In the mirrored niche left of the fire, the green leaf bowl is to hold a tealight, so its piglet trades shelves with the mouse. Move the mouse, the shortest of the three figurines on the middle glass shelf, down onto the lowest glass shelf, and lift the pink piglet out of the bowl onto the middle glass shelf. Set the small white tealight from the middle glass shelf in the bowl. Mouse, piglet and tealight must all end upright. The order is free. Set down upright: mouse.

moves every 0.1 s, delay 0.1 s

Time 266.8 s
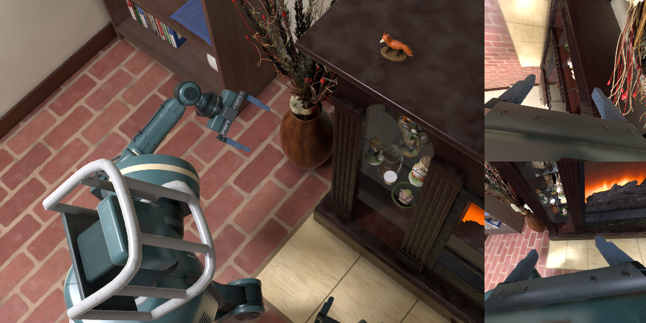C562 R523843328532565569588507453110e466834231 L468853452578560482547464581110e380832405

hold
R500501500 L500501500
R500505500e500505500 L500505500e500505500
R500511500e500511500 L500510500e500511500
R500515500e500516500 L500515500e500516500
R500518500e500519500 L500518500e500519500
R500522500e499521500 L500523500e500521500
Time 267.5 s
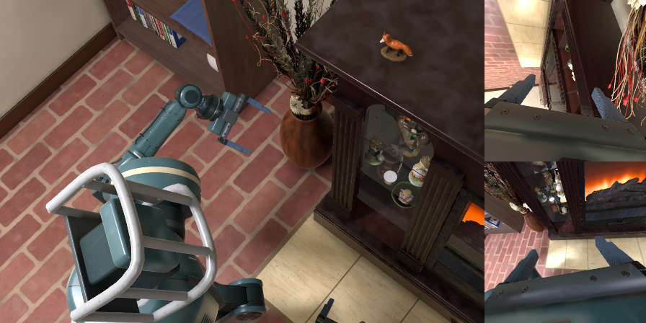C562 R523848327532565569588507453110e466840232 L468859452578560482547464581110e380839405

R500527500e498522499 L500526500e501522499
R500526500e498522499 L500525500e501522499
R500522500e499521500 L500522500e500521500
R500519500e500520500 L500520500e500520500
R500518500e501520500 L500519500e500520500
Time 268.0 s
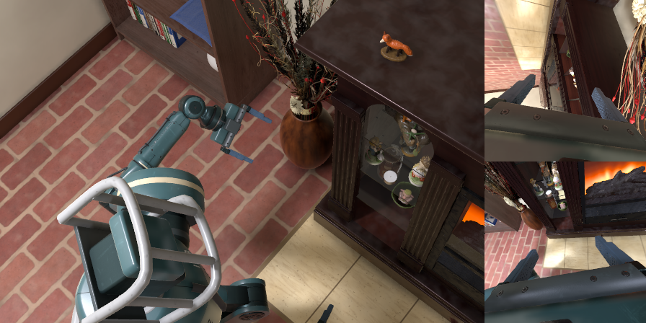C562 R523861327532565569588507453110e465852231 L468872452578560482547464581110e380850405

R500520500e500520500 L500520500e500520500
R500519500e500520500 L500519500e500520500
R500520500e500520500 L500520500e500520500
R500520500e500520500 L500520500e500520500
R500519500e501520500 L500519500e500520501
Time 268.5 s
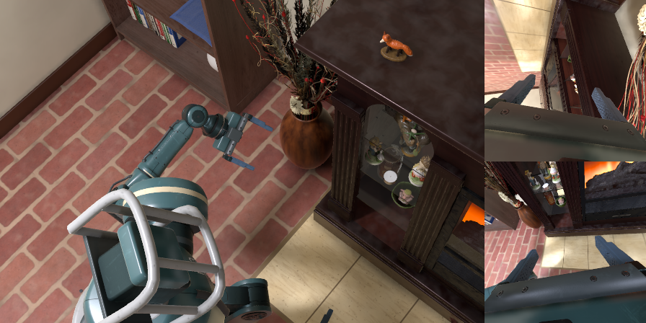C562 R523872327532565569588507453110e465863231 L468883452578560482547464581110e380861405

R500520500e501520500 L500520500e500520501
R500521500e500521500 L500521500e500520500
R500521500e499521500 L500521500e500520500
R500519500e500520500 L500519500e500520500
R500519500e501520500 L500519500e500520500
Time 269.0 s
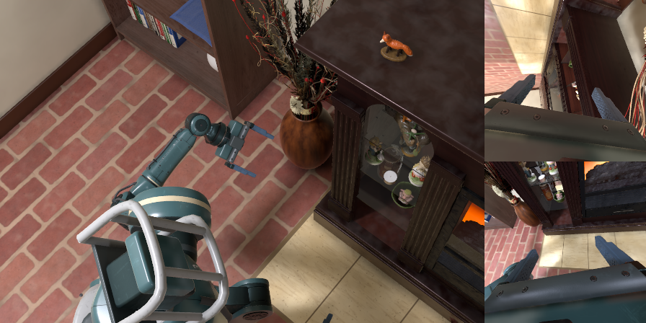C562 R523883327532565569588507453110e465874231 L468894452578560482547464581110e380872405

R500520500e500520500 L500520500e500520500
R500521500e500520500 L500521500e500520500
R500520500e500520500 L500520500e500520500
R500520500e500520500 L500519500e500520500
R500519500e500520500 L500519500e500520500
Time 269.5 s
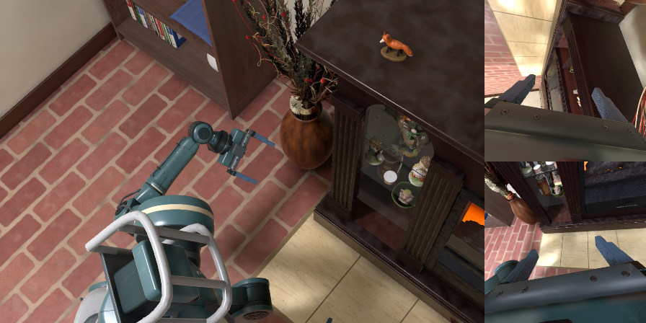C562 R523894327532565569588507453110e465885231 L468905452578560482547464581110e380884405

R500518500e501520500 L500518500e500520501
R500514500e503519500 L500515500e499519502
R500510500e502514500 L500510500e499514502
R500505500e501507500 L500505500
hold
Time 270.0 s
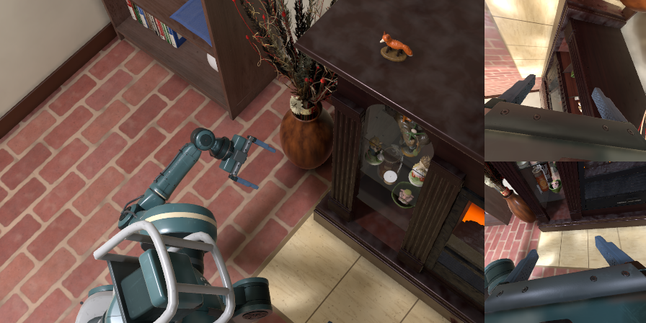C562 R523902327532565569588507453110e466893231 L468913452578560482547464581110e380892405

hold
hold
L502501499501500500500
L509502497507501501500
L517502494515501502500
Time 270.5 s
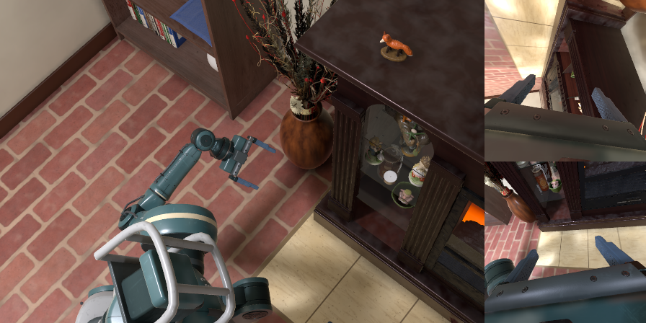C562 R523902327532565569588507453110e466893231 L469913452577561483547463580110e380892405

L525501492522502502500
L530499491527504502500
L532497491529505502500
L533495491529506503500
L534494490529507503500
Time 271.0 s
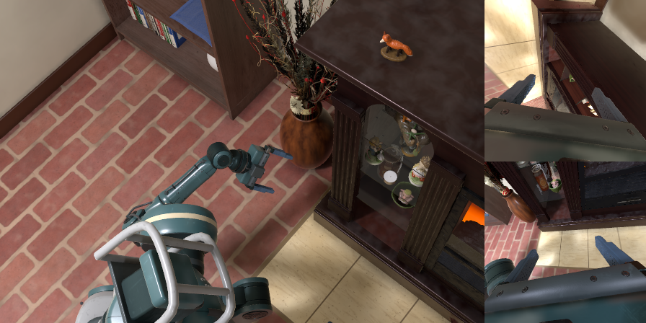C562 R523902328532565569588507453110e466893232 L482912448576565504552436556110e382895402

L534493490529507503460
L535493490528507504460
L535493490528507505460
L536493489528506507460
L537494489528505509460
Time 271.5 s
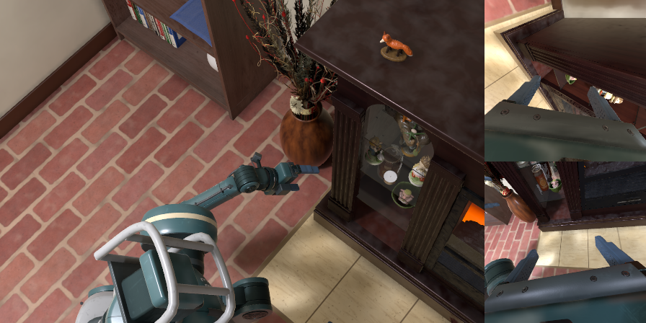C562 R523902328532565569588507453110e466893232 L503908441575558531560420504083e397902403

L538493491528503510463
L537491491527501512500
L537488491527499514500
L536484491526498514500
L534479491525496515500
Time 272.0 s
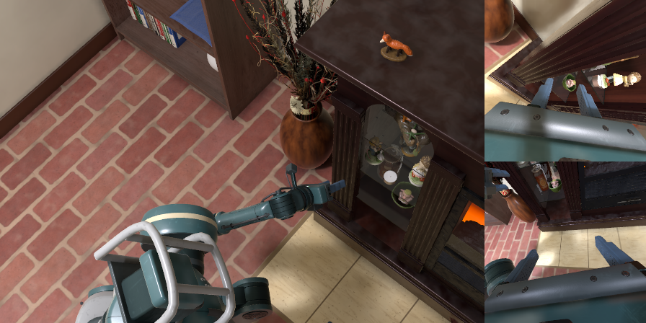C562 R523902327532565569588507453110e466893232 L524902435565550558575443465042e423907403

L532476490525495515500
L531473489524495517500
L529473488522495518500
L525477490517496517500
L519484492512498514500
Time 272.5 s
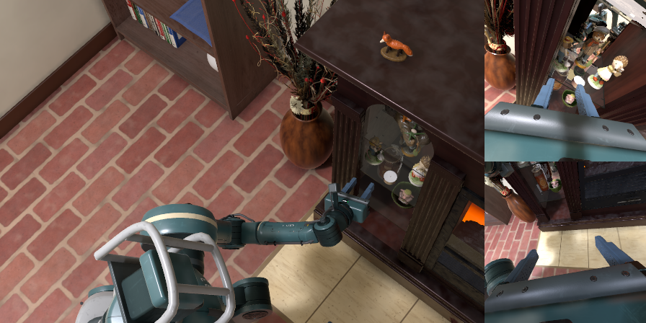C562 R523902327532565569588507453110e466893232 L539890428547536580588482456042e447904400

L510491495506499509500
L504497498
Le501498504
hold
L500500501500500500500
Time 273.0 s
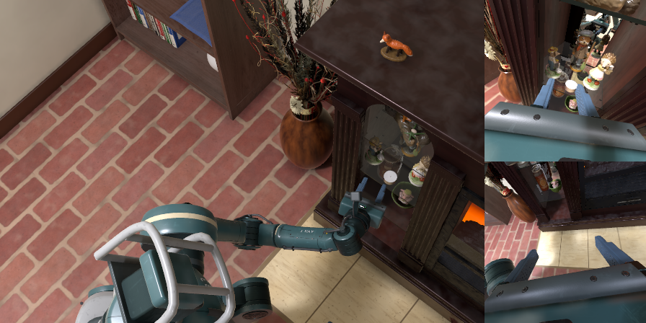C562 R523902328532565569588507453110e466893231 L545886426541533585590500457042e457900399

hold
L500500501500500500504
L500501504500497500500
L501502508499493500500
L503504513497489501500
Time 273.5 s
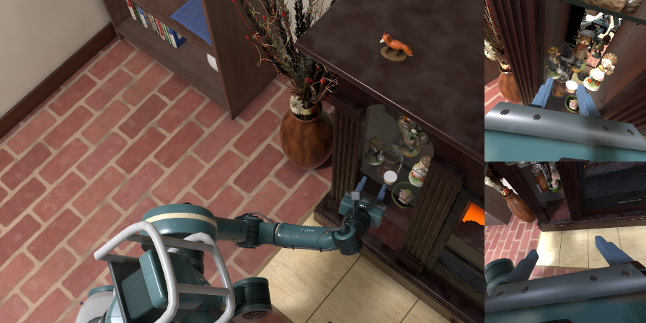C562 R523902327532565569588507453110e466893231 L545886426539533586591500459046e458899399

L505505518497486501500
L505505520497484501500
L504505520496483500500
L504506520496483500500
L505506520496483500500
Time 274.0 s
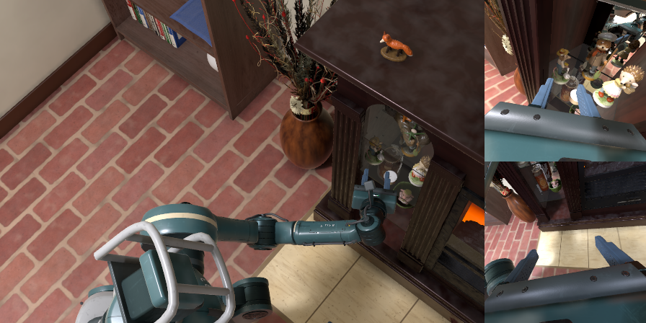C562 R523902327532565569588507453110e466893231 L547888436515538591599500484046e469893395

L504505520496484500500
L503505518496486500500
L502504514497489500500
L502503511498492499500
L501502508499495499500
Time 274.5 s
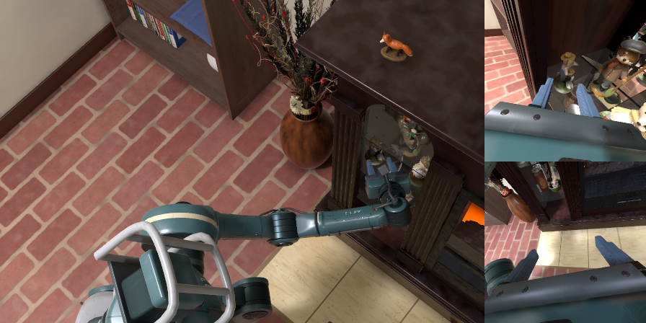C562 R523902327532565569588507453110e466893231 L550891446488545589599500514046e484879394

L500501505
L500500503500499500500
hold
L500500500
hold
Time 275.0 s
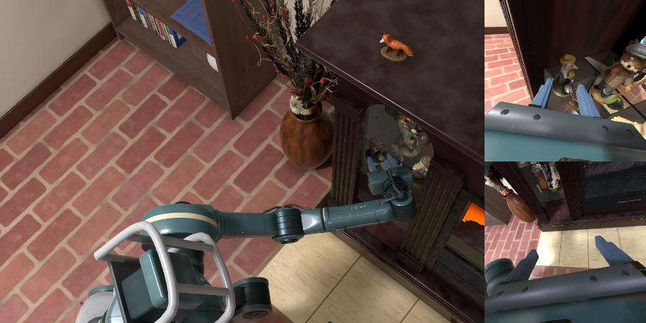C562 R523902328532565569588507453110e466893231 L551892448485545588598500517046e485877394

L500501501
L499501506
L498502513
L497503518499501500500
L496504520
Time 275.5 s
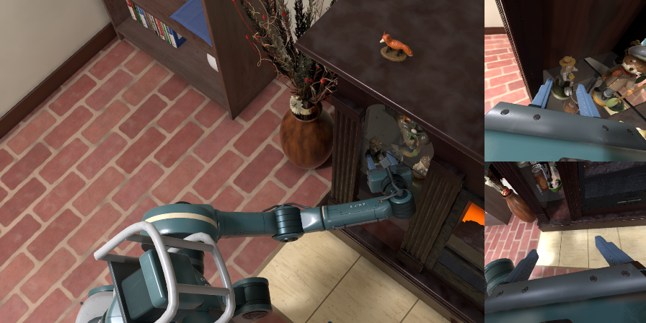C562 R523902328532565569588507453110e466893231 L550892451485545588599500517046e484877397

L496503518
L497502513
L498500508
L499501505
hold
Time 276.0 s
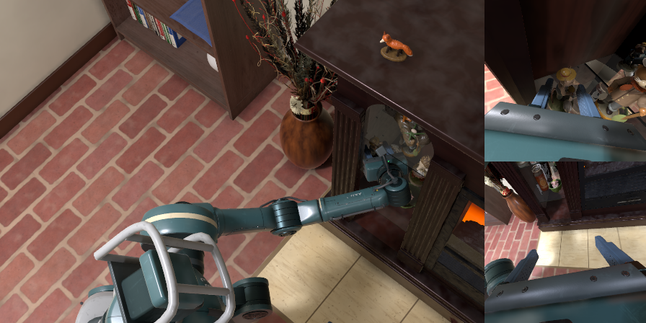C562 R523902327532565569588507453110e466893231 L549894459485546588599500516046e483877400

L500500501
L500499500500500500493
hold
hold
L500500500500500500493
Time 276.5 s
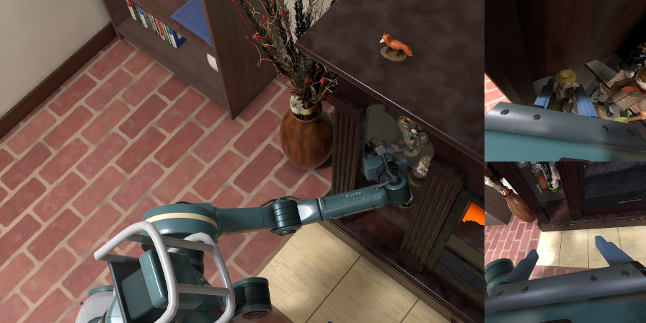C562 R523902328532565569588507453110e466893231 L549894459485546588599500516039e483877400

hold
L500500500500500500493
hold
hold
hold
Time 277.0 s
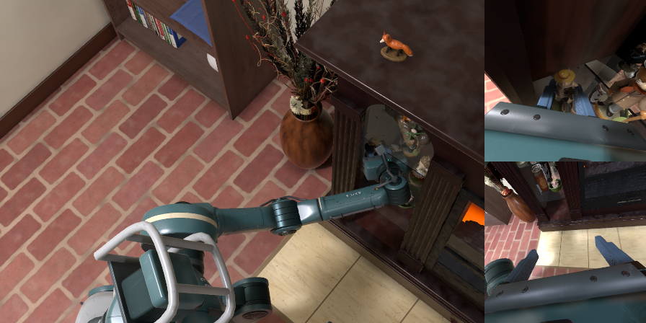C562 R523902328532565569588507453110e466893231 L549893459485546588599500516034e483877400

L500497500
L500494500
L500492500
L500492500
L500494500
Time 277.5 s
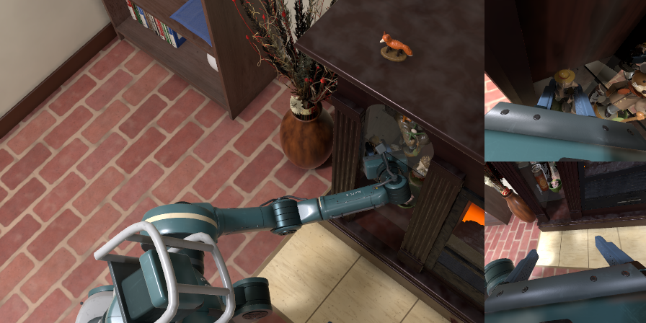C562 R523902328532565569588507453110e466893231 L549891459485546588599500516034e483877400

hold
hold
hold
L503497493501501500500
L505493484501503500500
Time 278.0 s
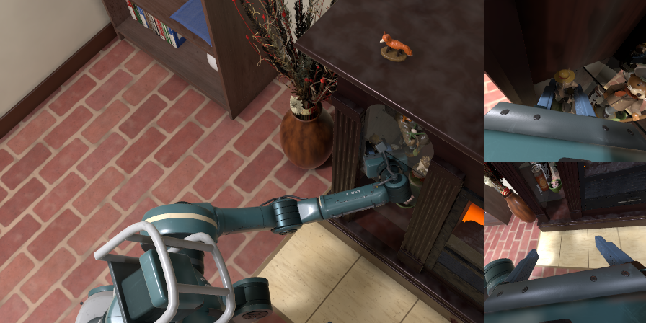C562 R523902328532565569588507453110e466893231 L549890459485546588599500516034e483877400

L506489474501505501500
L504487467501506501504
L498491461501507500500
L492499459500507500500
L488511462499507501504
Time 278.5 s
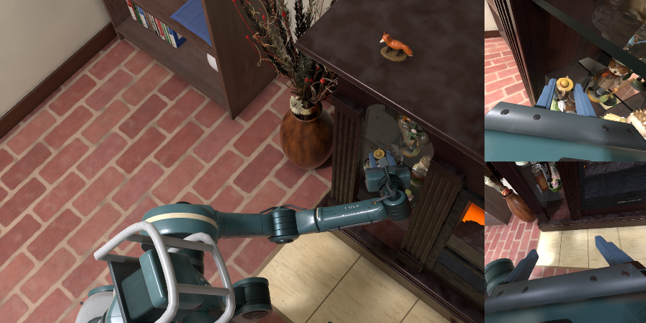C562 R523902328532565569588507453110e466893231 L549885442495544590600500505036e479885393

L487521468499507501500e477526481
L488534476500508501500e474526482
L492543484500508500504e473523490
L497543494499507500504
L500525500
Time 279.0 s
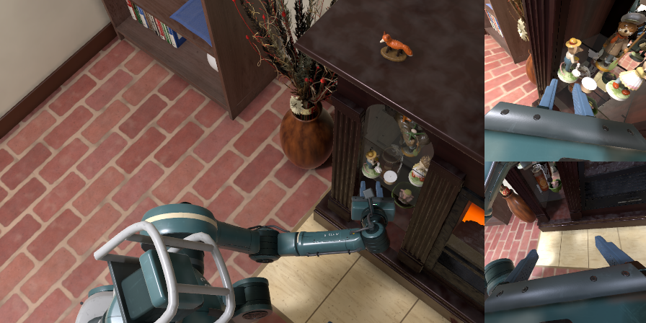C562 R523902328532565569588507453110e466893231 L543901429508545589600501491026e465897387

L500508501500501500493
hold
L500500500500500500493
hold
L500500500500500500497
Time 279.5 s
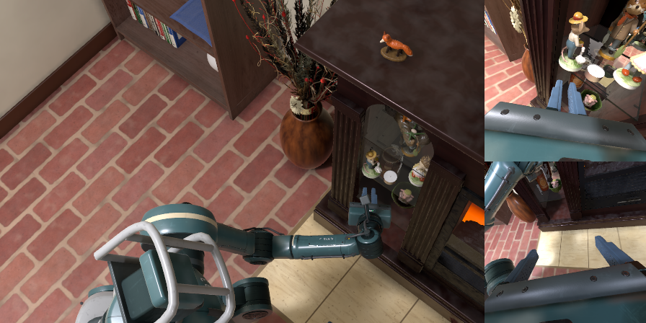C562 R523902327532565569588507453110e466893231 L543905429510545589599501489010e465898387

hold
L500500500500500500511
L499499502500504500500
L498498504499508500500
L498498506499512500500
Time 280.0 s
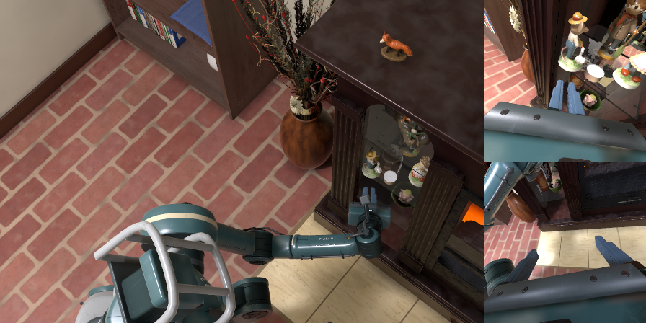C562 R523902328532565569588507453110e466893231 L542905430513546588599501485015e462899389

L498497507499515500500
L497496508499517501500
L496496507498517501500
L496496508498517500500
L497496509499517500500
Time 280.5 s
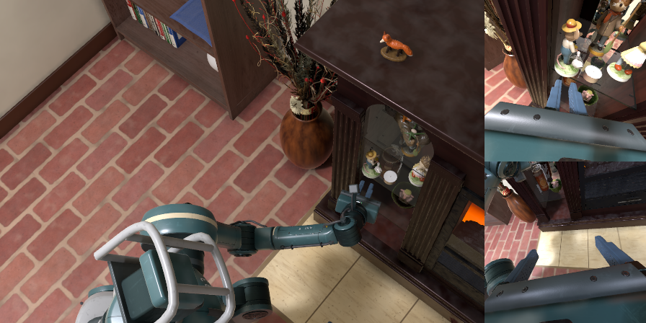C562 R523902328532565569588507453110e466893231 L541903434538548579590500457015e449904397

L498497509499515501500
L499498508499514501500
L499498508499513500500
L499498508499511500500
L500499507499509500500
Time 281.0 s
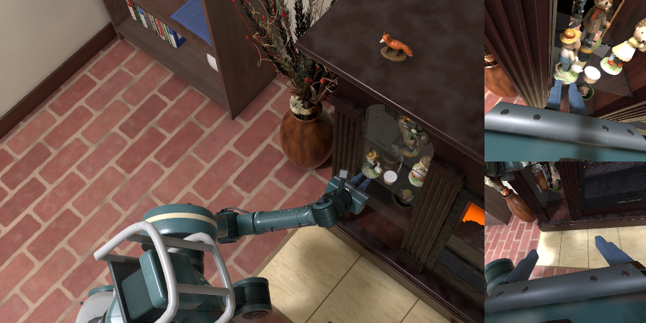C562 R523902328532565569588507453110e466893231 L540902438556549567576500435015e440904406

L502500506499507500500
L505500506500502500500e502496508
L507500506500496500500
L509500506500491500500
L510501505500488500500
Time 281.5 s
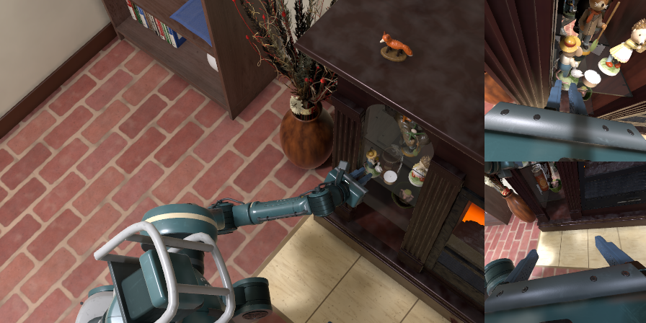C562 R523902327532565569588507453110e466893231 L542901441561550562571500430015e439902410

L511501505500487501500
L511502506500487501500
L510502506500487500500
L509502506500487500500
L507502505500490500500
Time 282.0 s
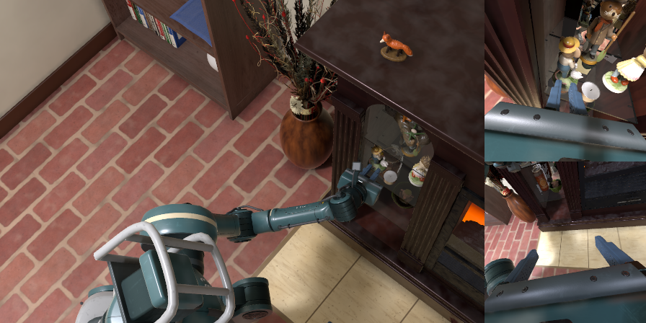C562 R523902327532565569588507453110e466893231 L548901444544550575586500449016e453900403

L505501503500493500500
L501497500500495500500
L498493495501497499529
L498491494502496499500
L499489496503493499500
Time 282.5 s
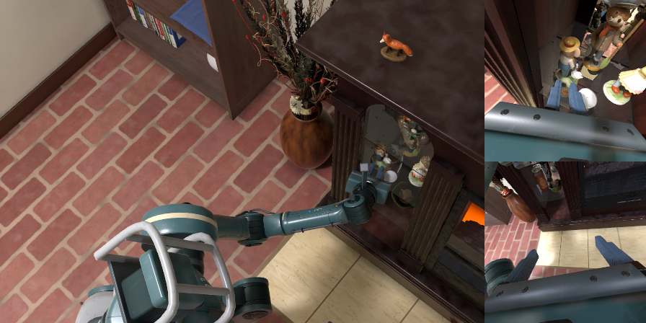C562 R523902327532565569588507453110e466893231 L549900444534549580592500461023e460898399

L500487498505491498500
L501486498506489498500
L502484499506487499500
L502482500507486499500
L502485500506489499500
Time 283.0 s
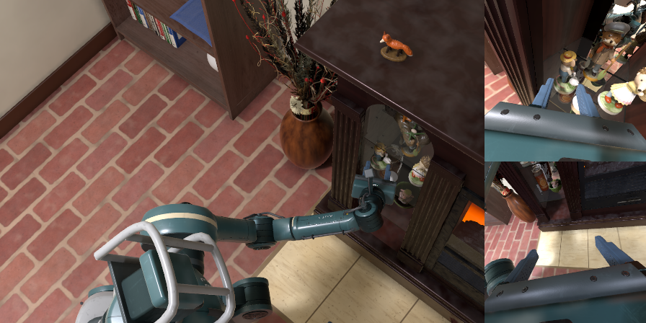C562 R523902328532565569588507453110e466893231 L550892443518540590598500481044e470893395

L502488500504492500500
L501491500503495500500
L501493500501497500500
L501496500500499500500
hold
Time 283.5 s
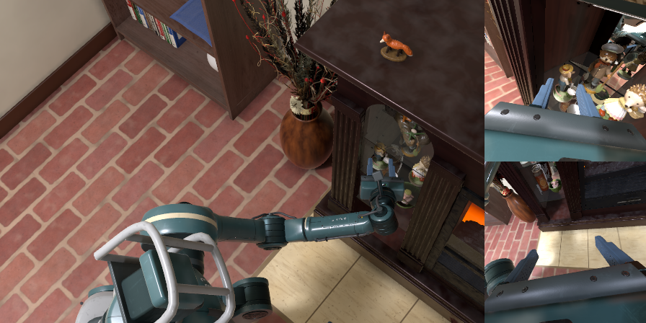C562 R523902328532565569588507453110e466893231 L550886443507534594600500492044e475889394

hold
L500500508502503500500
L501500516504505500500
L501501521505507499500
L502501523505508499500
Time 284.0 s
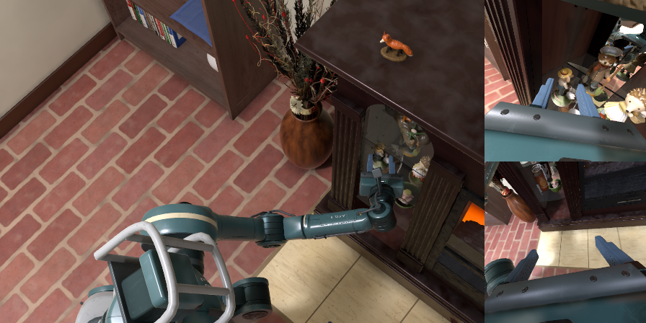C562 R523902327532565569588507453110e466893231 L551886447512531594599500487044e471890398

L502501523503506499500
L502501520502504500500
L502501514
L501501509
hold
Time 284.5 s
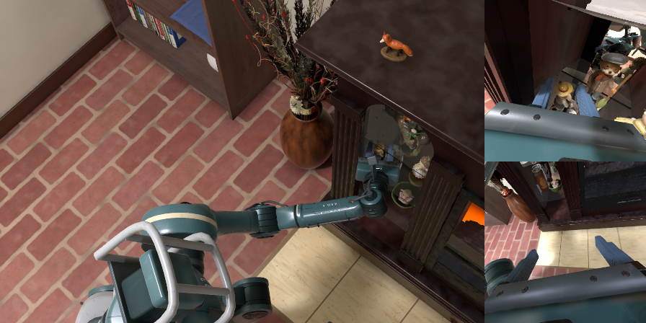C562 R523902327532565569588507453110e466893231 L552887457520526594598500479044e469891403

hold
L501500500500500500460
L501500500500500500460
L500500499500500500460
L500500499500500500466
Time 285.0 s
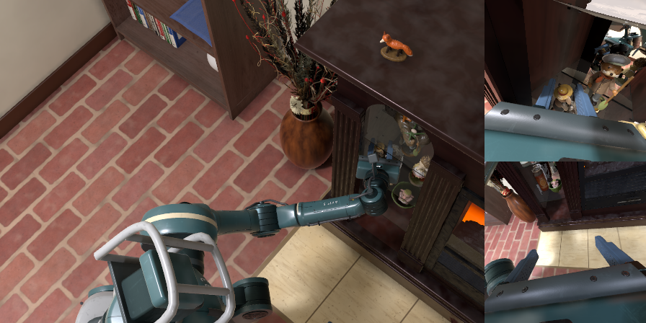C562 R523902328532565569588507453110e466893231 L553887458520526594598500479034e469890404

L500501500500500500500
L500499501e499498504
L499496500
L499494501
L500492501
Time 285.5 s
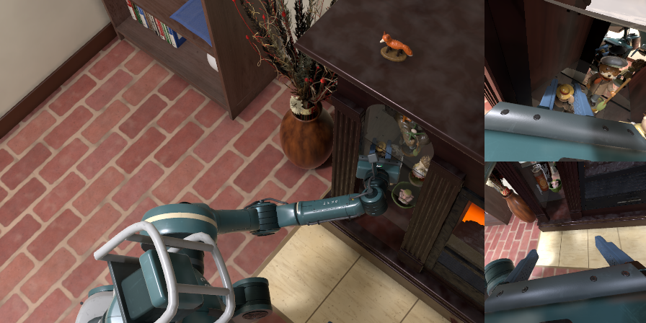C562 R523902328532565569588507453110e466893231 L553885458520526594598500479029e469890404

L500493500
L500497500
hold
hold
L499495493
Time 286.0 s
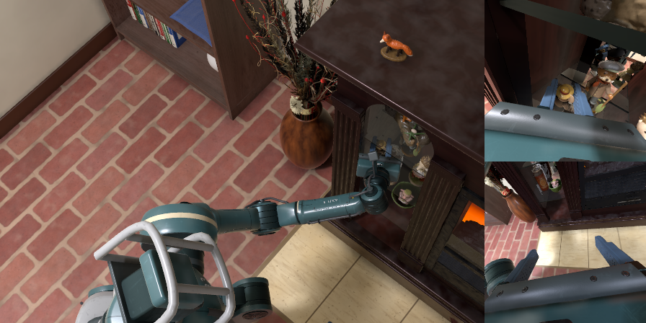C562 R523902328532565569588507453110e466893231 L553883458520526594598500479029e469889405

L499490484500501500500
L498487476
L496487472500502499500
L492492467500503499500
L489501464500503500500
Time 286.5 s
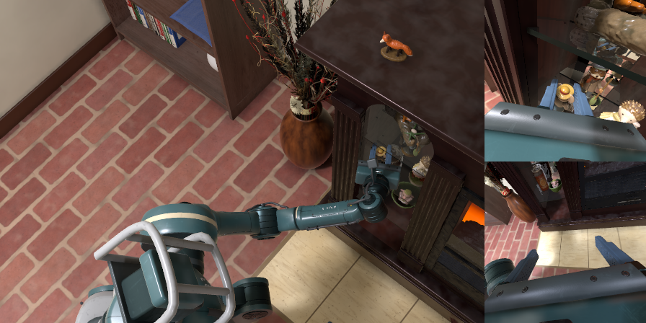C562 R523902328532565569588507453110e466893231 L550878447523526594597499476029e468892400

L488515465500502500500
L487527470500502499500
L489538478500502499500e478516493
L493546486500502499500e479513496
L497549496500501498500
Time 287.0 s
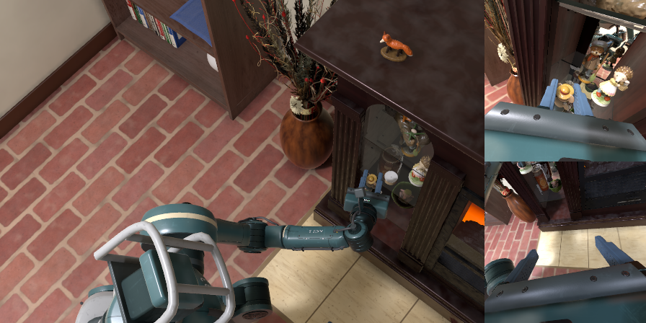C562 R523902328532565569588507453110e466893231 L544891432527526593596498472029e457901395

L501549503501501498500
L505544511
L507539518501500499500
L511535526501500498500
L513534531501499497500
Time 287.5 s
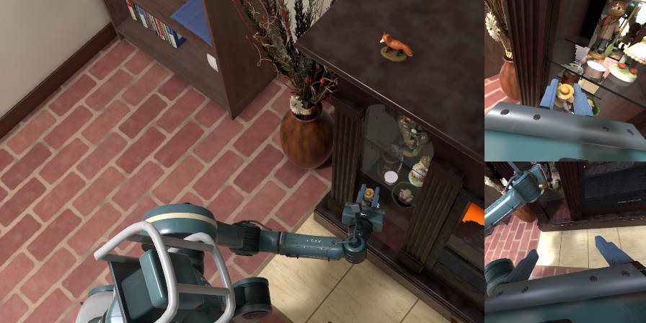C562 R523902327532565569588507453110e466893231 L546913435529523593596496471029e455902395

L512531534501499497500
L511528535501499498500
L508523529501499499500
L505518519500499499500
L502513510
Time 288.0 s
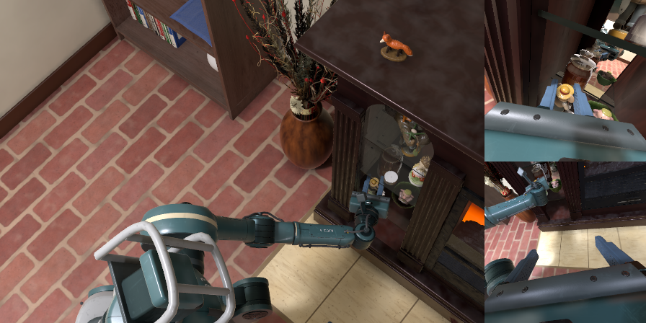C562 R523902327532565569588507453110e466893231 L553931452528519594596492473029e468893398

L501508504
L500504501
hold
hold
hold
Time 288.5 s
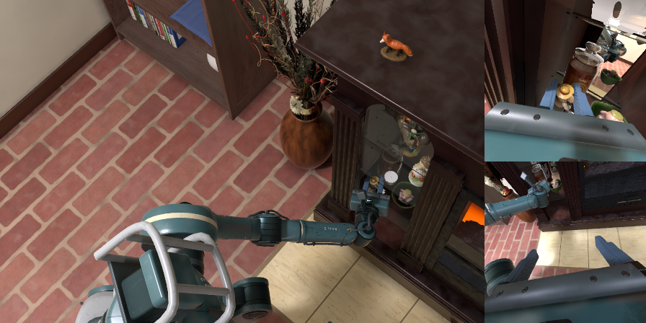C562 R523902328532565569588507453110e466893231 L554934454528519594596492473029e470892397

L500501500500500500514
hold
hold
hold
L500500499
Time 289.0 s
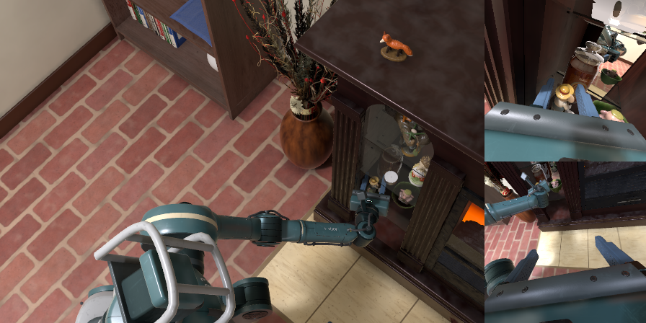C562 R523902328532565569588507453110e466893231 L554934454528519594596492473043e470892397

L498498493
L497497485500501500500
L497496480500503501500
L497495477499505501500
L500495476498508502500
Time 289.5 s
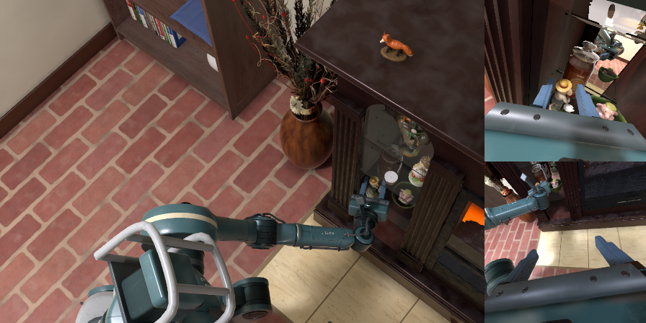C562 R523902328532565569588507453110e466893231 L552932447531520593595493470043e463897396

L504495476498510503500
L511494479499513503500
L517495482498516503503
L521497487498518504500
L523498492498518504500e495497516
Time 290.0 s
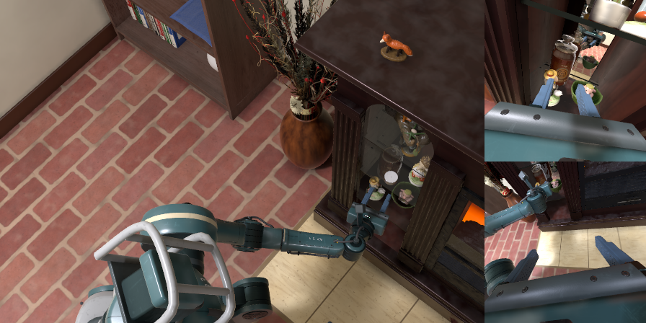C562 R523902328532565569588507453110e466893231 L557930436550526583586496449046e455901398

L524499497499517503500
L523499500499516503500
L519501502499513503500
L514501503499509502500
L509502503499505501500
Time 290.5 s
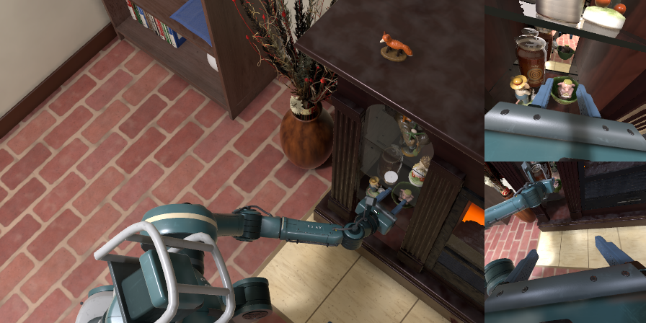C562 R523902327532565569588507453110e466893231 L568929434570530565568500427046e456898405

L506501503500503500500
hold
hold
hold
L504503505
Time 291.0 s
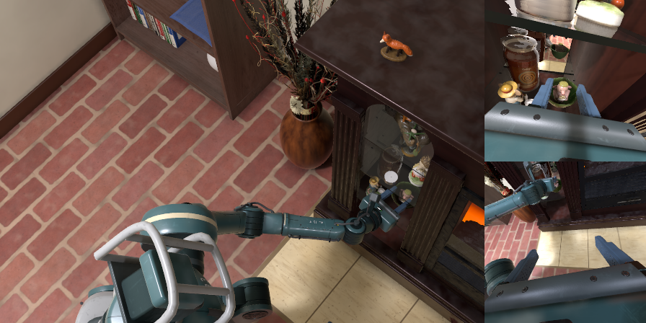C562 R523902328532565569588507453110e466893231 L570930435572530562565500424046e457897406

L509505509
L513507512
L515509514499500500500
L512509513
L508507508
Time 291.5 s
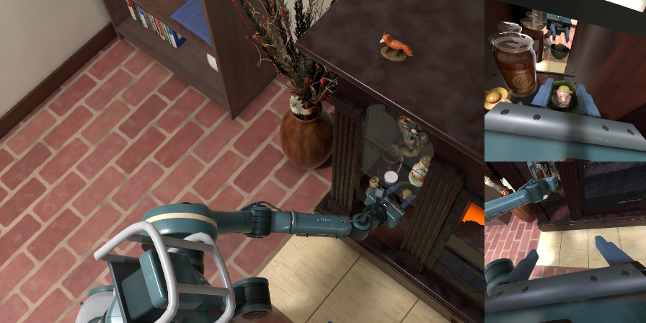C562 R523902328532565569588507453110e466893231 L576933440572531562565500424046e465893405

L505505504
L503503503
hold
hold
hold
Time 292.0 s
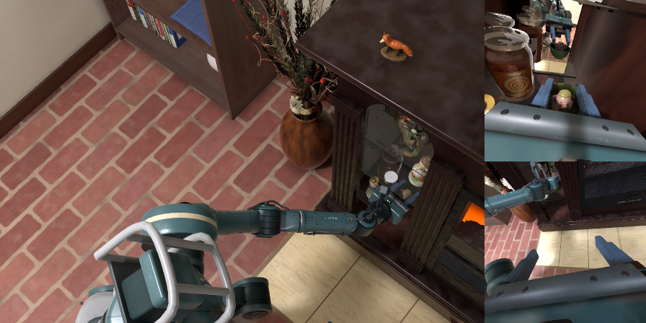C562 R523902328532565569588507453110e466893231 L579935442573531562565500424046e470890403

L500500500500500500460
L500500500500500500460
L500500500500500500460
L500500500500500500466
hold
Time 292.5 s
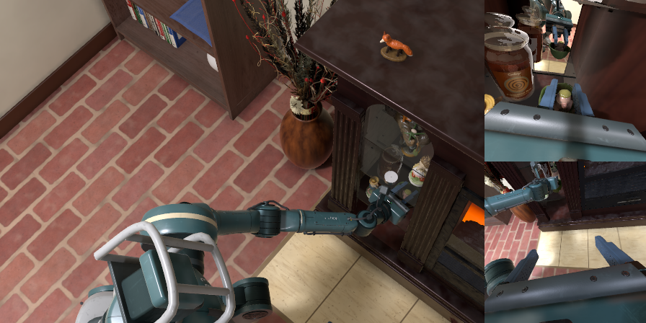C562 R523902328532565569588507453110e466893231 L579935442573531562565500424022e470890403

hold
L500498500
L500494500
L500490500
L500489500
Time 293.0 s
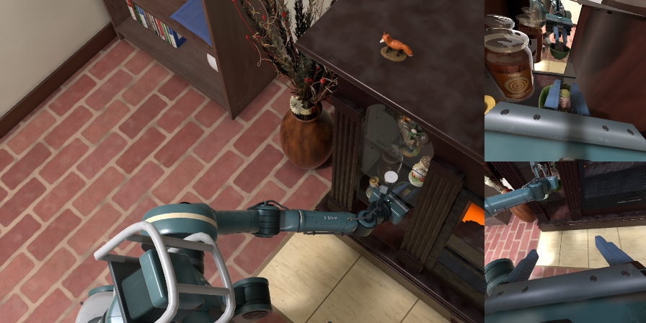C562 R523902328532565569588507453110e466893231 L579934442573531562565500424020e469890404

L500490500
hold
L500498500
hold
hold
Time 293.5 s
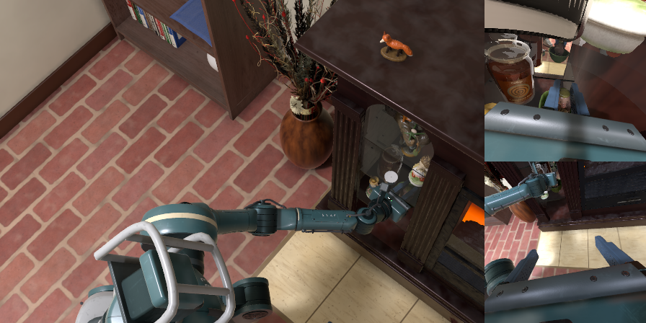C562 R523902328532565569588507453110e466893231 L579930442572531562565500424020e467891405

hold
L497493496
L493486492501499499500
L490484489502499498500
L488485486502499498500
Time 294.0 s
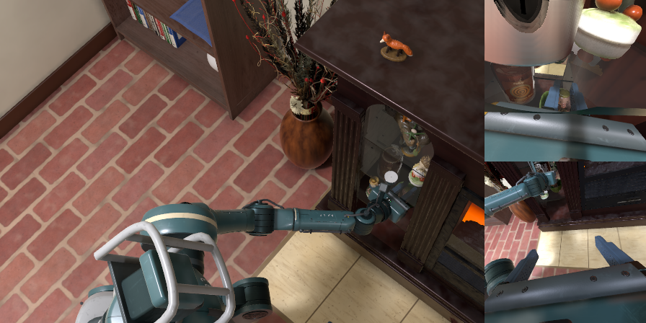C562 R523902328532565569588507453110e466893231 L577926440572530562566500424020e462894406

L486486484501498499500
L484485481501498499500
L479482476501498499500
L474477472501497500500
L473473473500497500500e480509498
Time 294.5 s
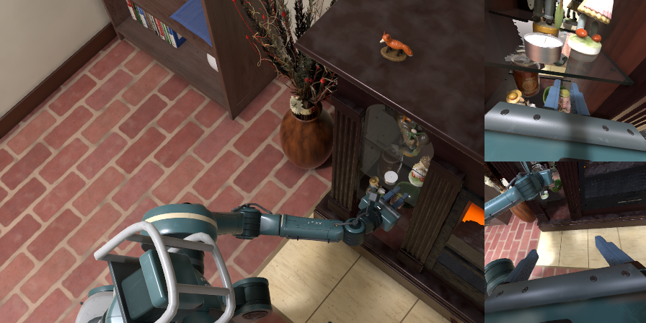C562 R523902328532565569588507453110e466893231 L566917430570527565568500427020e451900405

L475469478500497500500
L480462486500497501500
L485456493499497501500
L492452505499496501500
L499453515499496501500e517490509
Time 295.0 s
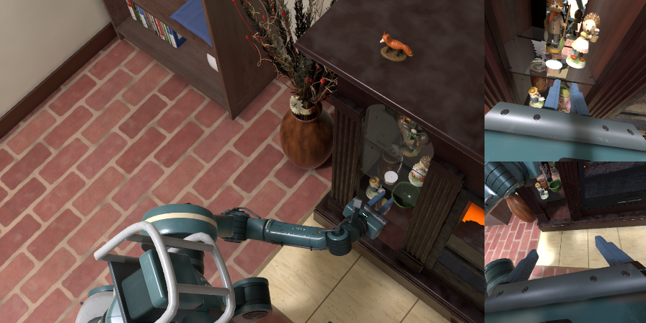C562 R523902328532565569588507453110e466893231 L554897423566530569572500431020e449901405

L506459524500497500500
L512467530500497500500
L517478537
L519489542500498500500
L519503541
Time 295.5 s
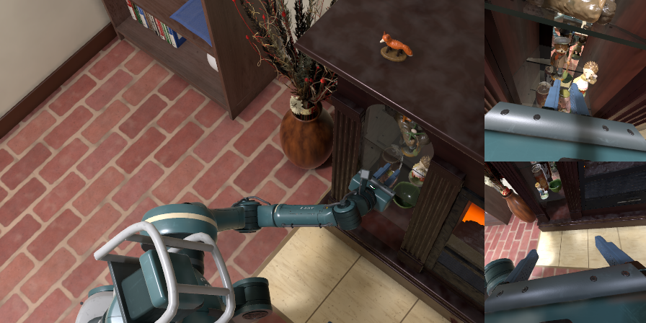C562 R523902327532565569588507453110e466893231 L560880438562531572576500435020e459893411

L517513536
L512519527
L508519517499500500500
L504515508
L501510503
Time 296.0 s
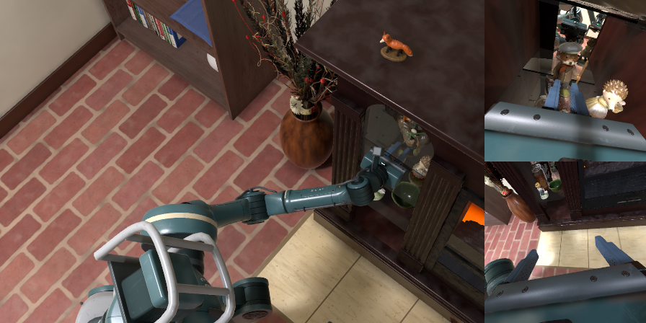C562 R523902327532565569588507453110e466893231 L568887453561531573576500435020e462891414

L500506501
hold
hold
L500502500500500500518
hold
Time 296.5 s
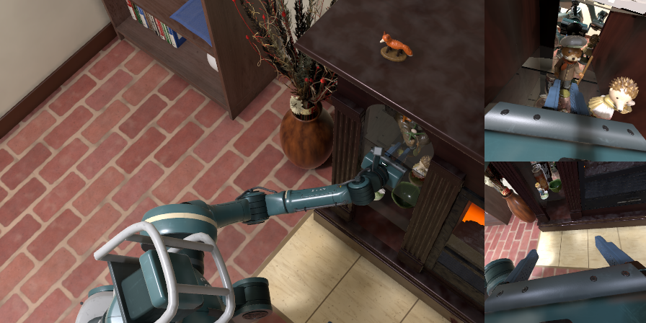C562 R523902327532565569588507453110e466893231 L568889453561531573576500435020e461891413

hold
hold
hold
hold
L498497496e498499503
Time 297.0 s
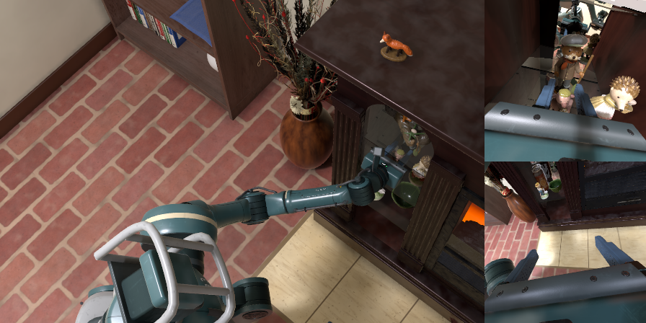C562 R523902328532565569588507453110e466893231 L568889453561531573576500435038e461891413

L494493490498500502500
L490493484495501504500
L488497478493501506500
L486502475490501508500
L484505473487501510500
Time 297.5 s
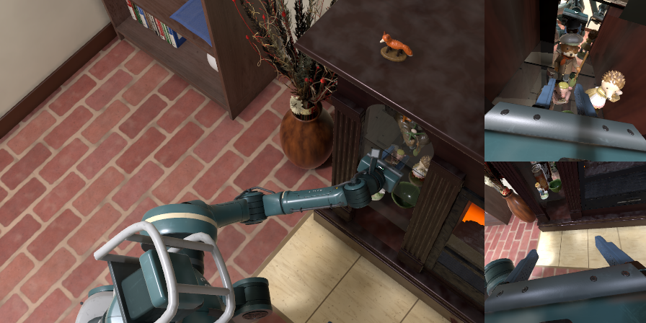C562 R523902328532565569588507453110e466893231 L563887445560541569575500434038e460892413

L484508473487501511512
L486510475487502511500
L489509481489502509500
L492507487492502507500
L496505493495501505500
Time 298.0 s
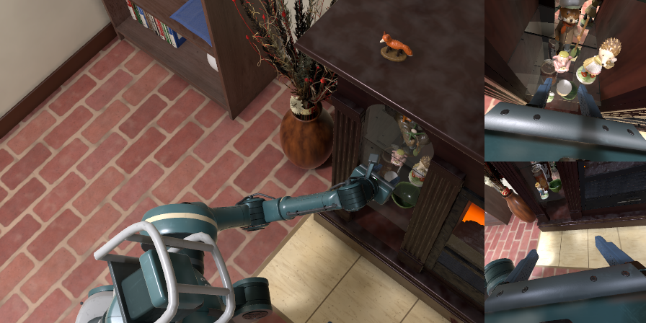C562 R523902328532565569588507453110e466893231 L555891434552564556573500432050e461893409

L499504498497500503500
hold
hold
hold
L504504504
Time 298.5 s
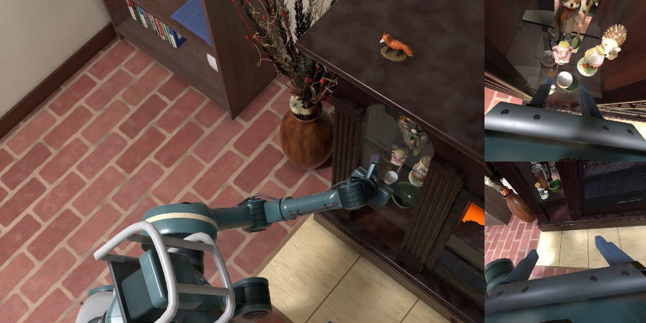C562 R523902327532565569588507453110e466893231 L554893432549570552573500431050e462893408

L507508509
L510512512
L511513513
L509512511
L506509508499500499500
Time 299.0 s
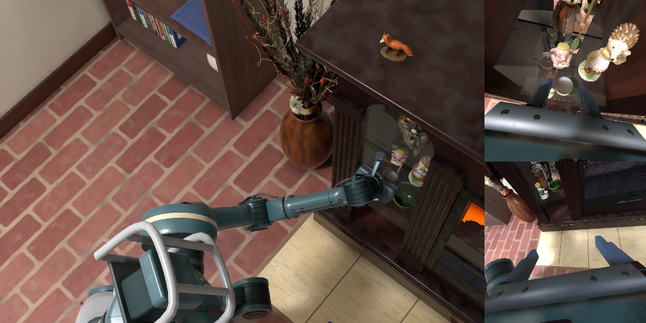C562 R523902327532565569588507453110e466893231 L559898437549570552573501431050e464891409

L503506505
L502504503500500500500
hold
hold
L500500499500500500497
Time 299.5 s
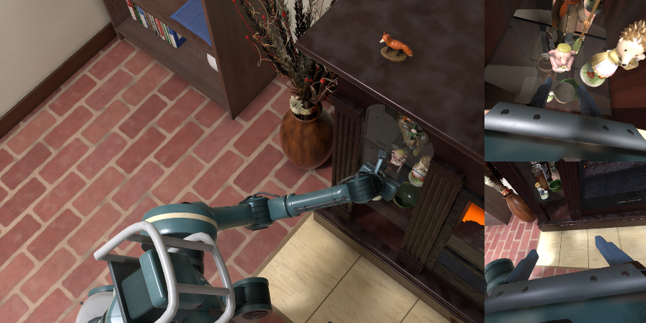C562 R523902328532565569588507453110e466893231 L561901439549570552573500431050e464891409

hold
L500500500500500500497
hold
L500500500500500500497
hold
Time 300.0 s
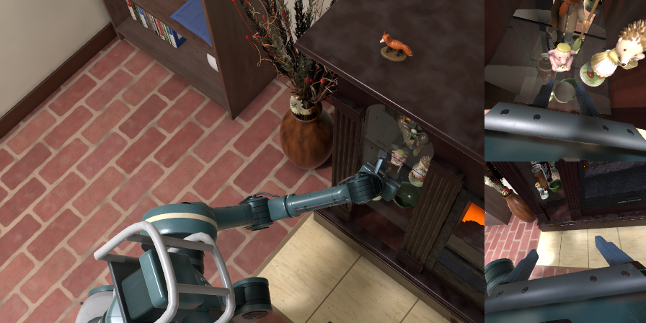C562 R523902328532565569588507453110e466893231 L561901439549570552573500431041e464891409

L500500500500500500497
hold
L500500500500500500497
hold
L500499500
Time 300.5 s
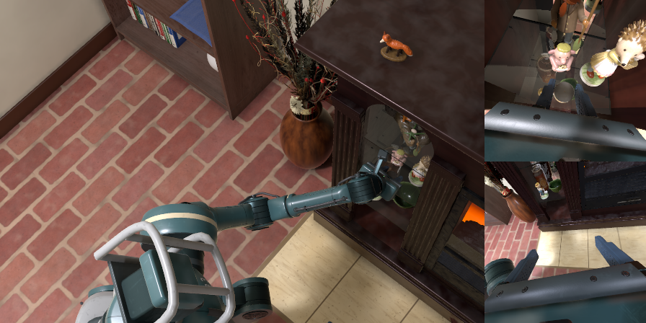C562 R523902328532565569588507453110e466893231 L561901439549570552573500431037e464891409

L500497500
L500494500
L500492500
L500492500
L500495500
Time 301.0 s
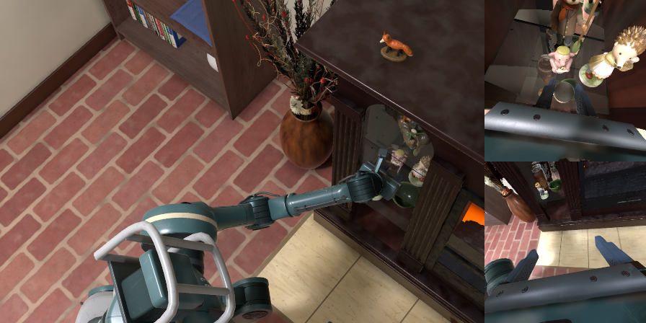C562 R523902328532565569588507453110e466893231 L561898439549570552573500431037e465890409

hold
hold
L496498494
L491497486501501499500
L487500477
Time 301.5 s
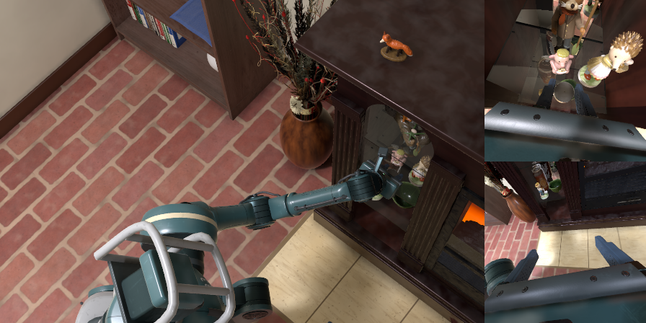C562 R523902328532565569588507453110e466893231 L560897438549570552573500431037e465891409

L485504473502502499500e484513495
L487511474503503498500e481513495
L492520480503503498500e481513494
L499531487503503497500e482511494
L505539494503503497500e484509496
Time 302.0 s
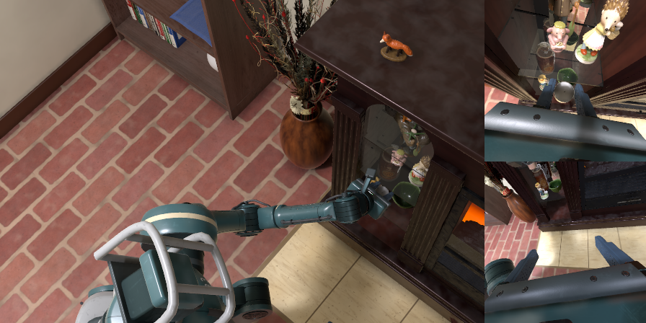C562 R523902328532565569588507453110e466893231 L553903425555565553569500428037e454899406

L512542504503503496500
L518541511504503496500
L519537515503503497500
L518530516502503497500
L515521514502502498500
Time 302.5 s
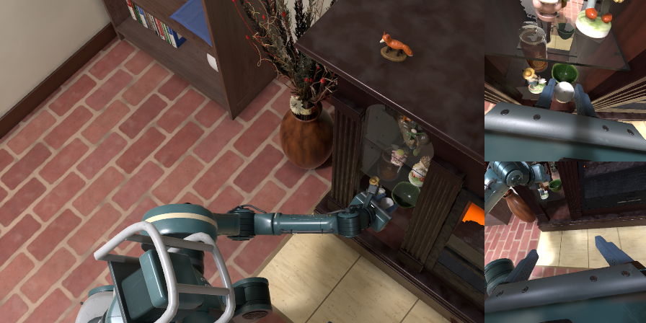C562 R523902327532565569588507453110e466893231 L560923428561559553566500425037e452900405

L511513510501501499500
L508507506501501499500
L505503504
L502502502
hold
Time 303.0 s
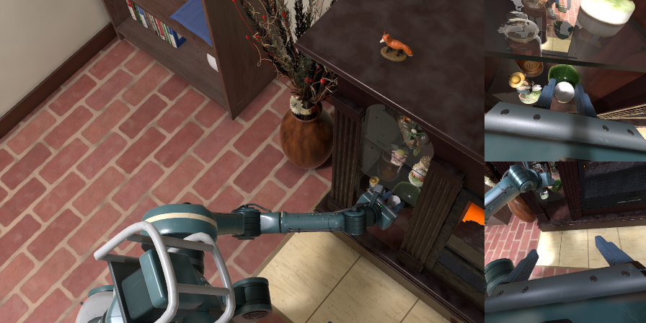C562 R523902327532565569588507453110e466893231 L566930432564556553564500423037e456898405

hold
L500499500
hold
hold
L506502505
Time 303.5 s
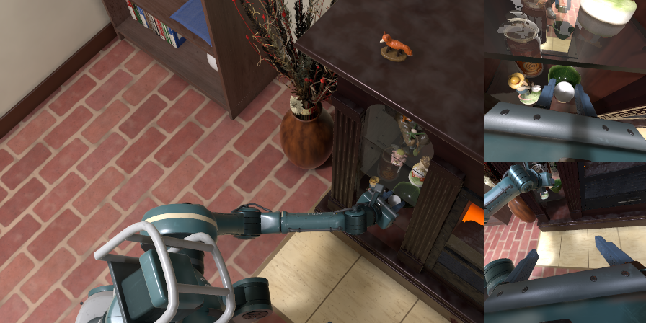C562 R523902328532565569588507453110e466893231 L566930432564556553564500423037e456898405

L512505511
L515509515499501501500
L517512516498501502500
L516514516496501503500
L514515513495502505500
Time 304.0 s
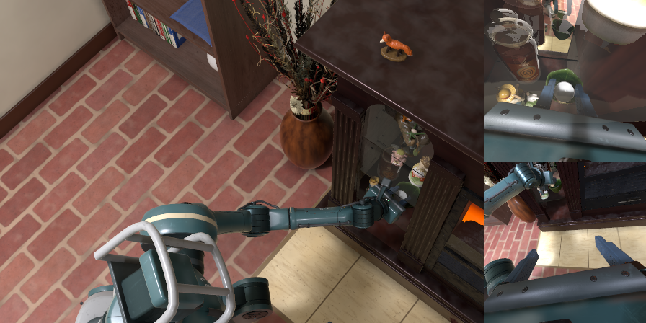C562 R523902327532565569588507453110e466893231 L574934439563558551563500422037e466892405

L510514510496502505500
L506511506496501504500
L503508503497500503500
L501504501498500502500
L500502500
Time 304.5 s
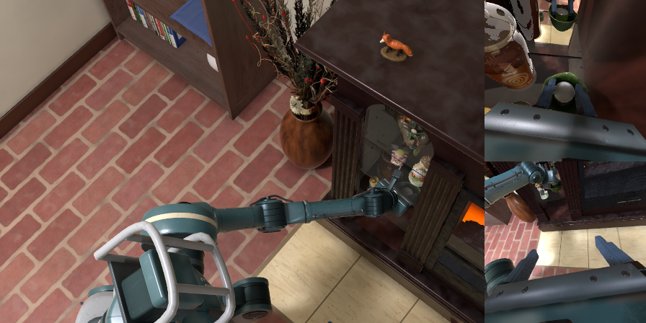C562 R523902327532565569588507453110e466893231 L578941442559566546561500421037e474885405

hold
hold
hold
L500504500500500501500
L501507499499501502500
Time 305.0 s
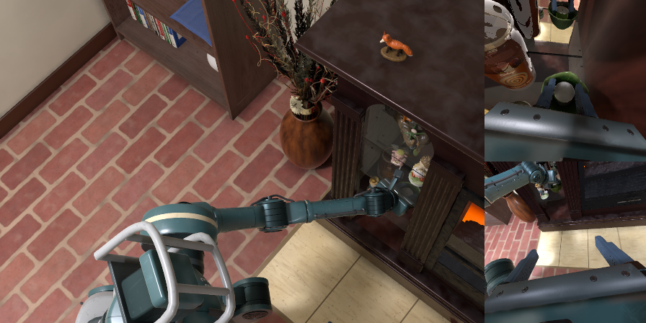C562 R523902328532565569588507453110e466893231 L578941442559567545561500421037e475885405

L501507498
L501506500499500501500
L500506500
L500503500499500501503
hold
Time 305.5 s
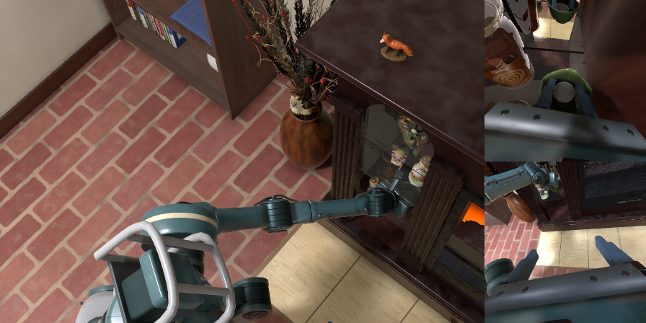C562 R523902328532565569588507453110e466893231 L579945442557569544561500420037e478882404

hold
L500497500501500499500
L500494499
L500494500501500499500
L500495500501500499500
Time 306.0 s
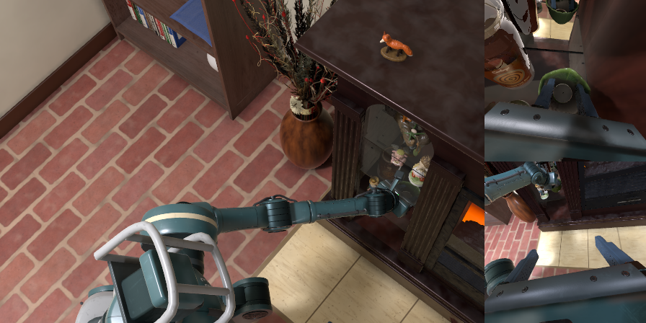C562 R523902328532565569588507453110e466893231 L579943442558569544560500420040e476883404

L500497500501500499500
hold
hold
hold
L497495497501500499500
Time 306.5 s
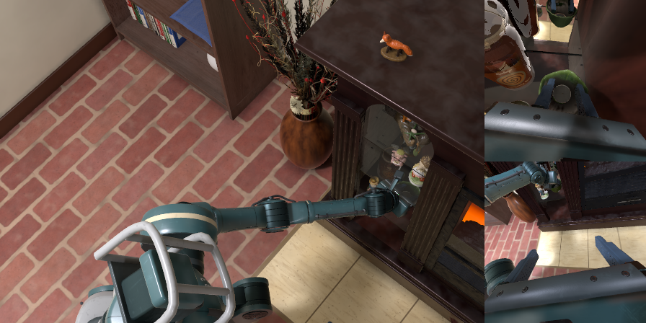C562 R523902328532565569588507453110e466893231 L579942442559567545561500420040e475884404

L492490492
L487489488501499499500
L485488484500498500500
L483488482500497501500e479514502
L481488482499497501540
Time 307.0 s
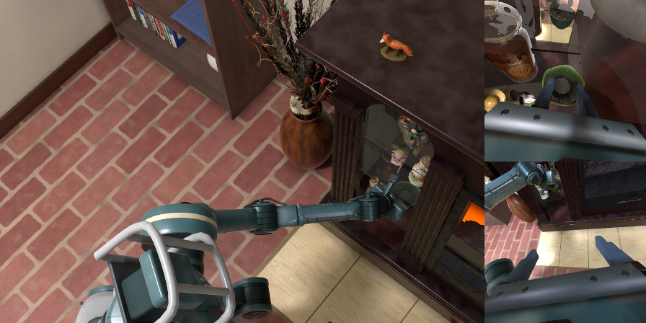C562 R523902328532565569588507453110e466893231 L573937437559566547562500421040e467891405

L479486481497498503500
L477482479496498504500
L474478477495497506500
L472476476493497508500
L475477478494498507500
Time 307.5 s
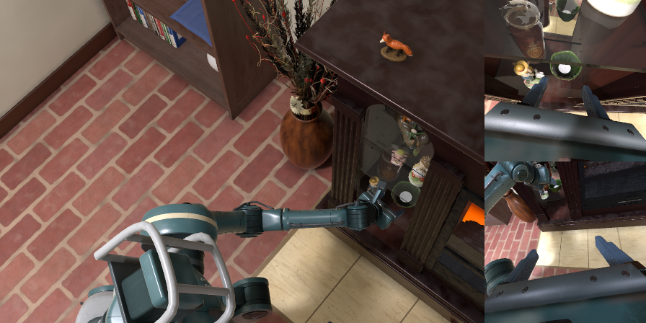C562 R523902328532565569588507453110e466893231 L558926426551574545566500425075e456898406

L481482482496499504500
L487490487498500502500
L492494492499500501500
L496497496
hold
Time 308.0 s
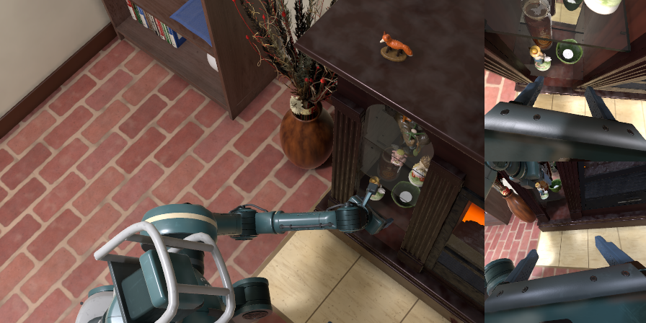C562 R523902328532565569588507453110e466893231 L550919419546579541567500426080e453899405

hold
hold
hold
hold
hold
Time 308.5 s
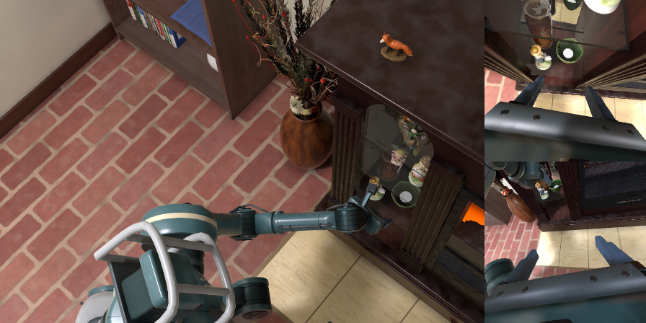C562 R523902328532565569588507453110e466893231 L550919418546579541567500426080e454899405

hold
hold
hold
hold
hold
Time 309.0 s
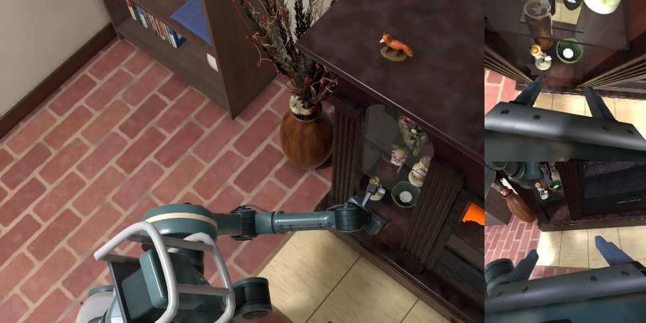C562 R523902327532565569588507453110e466893231 L550919418546579541567500426080e454899405

hold
hold
hold
hold
hold
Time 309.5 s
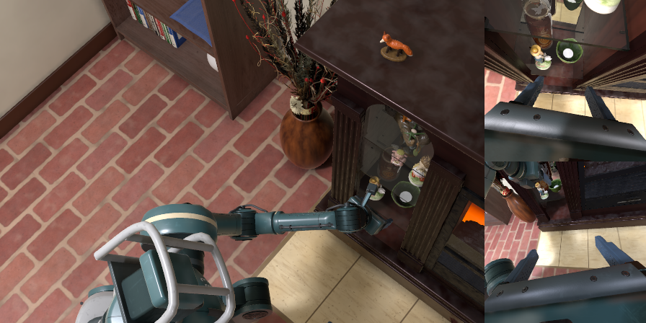C562 R523902327532565569588507453110e466893231 L550919418546579541567500426080e454899405

done
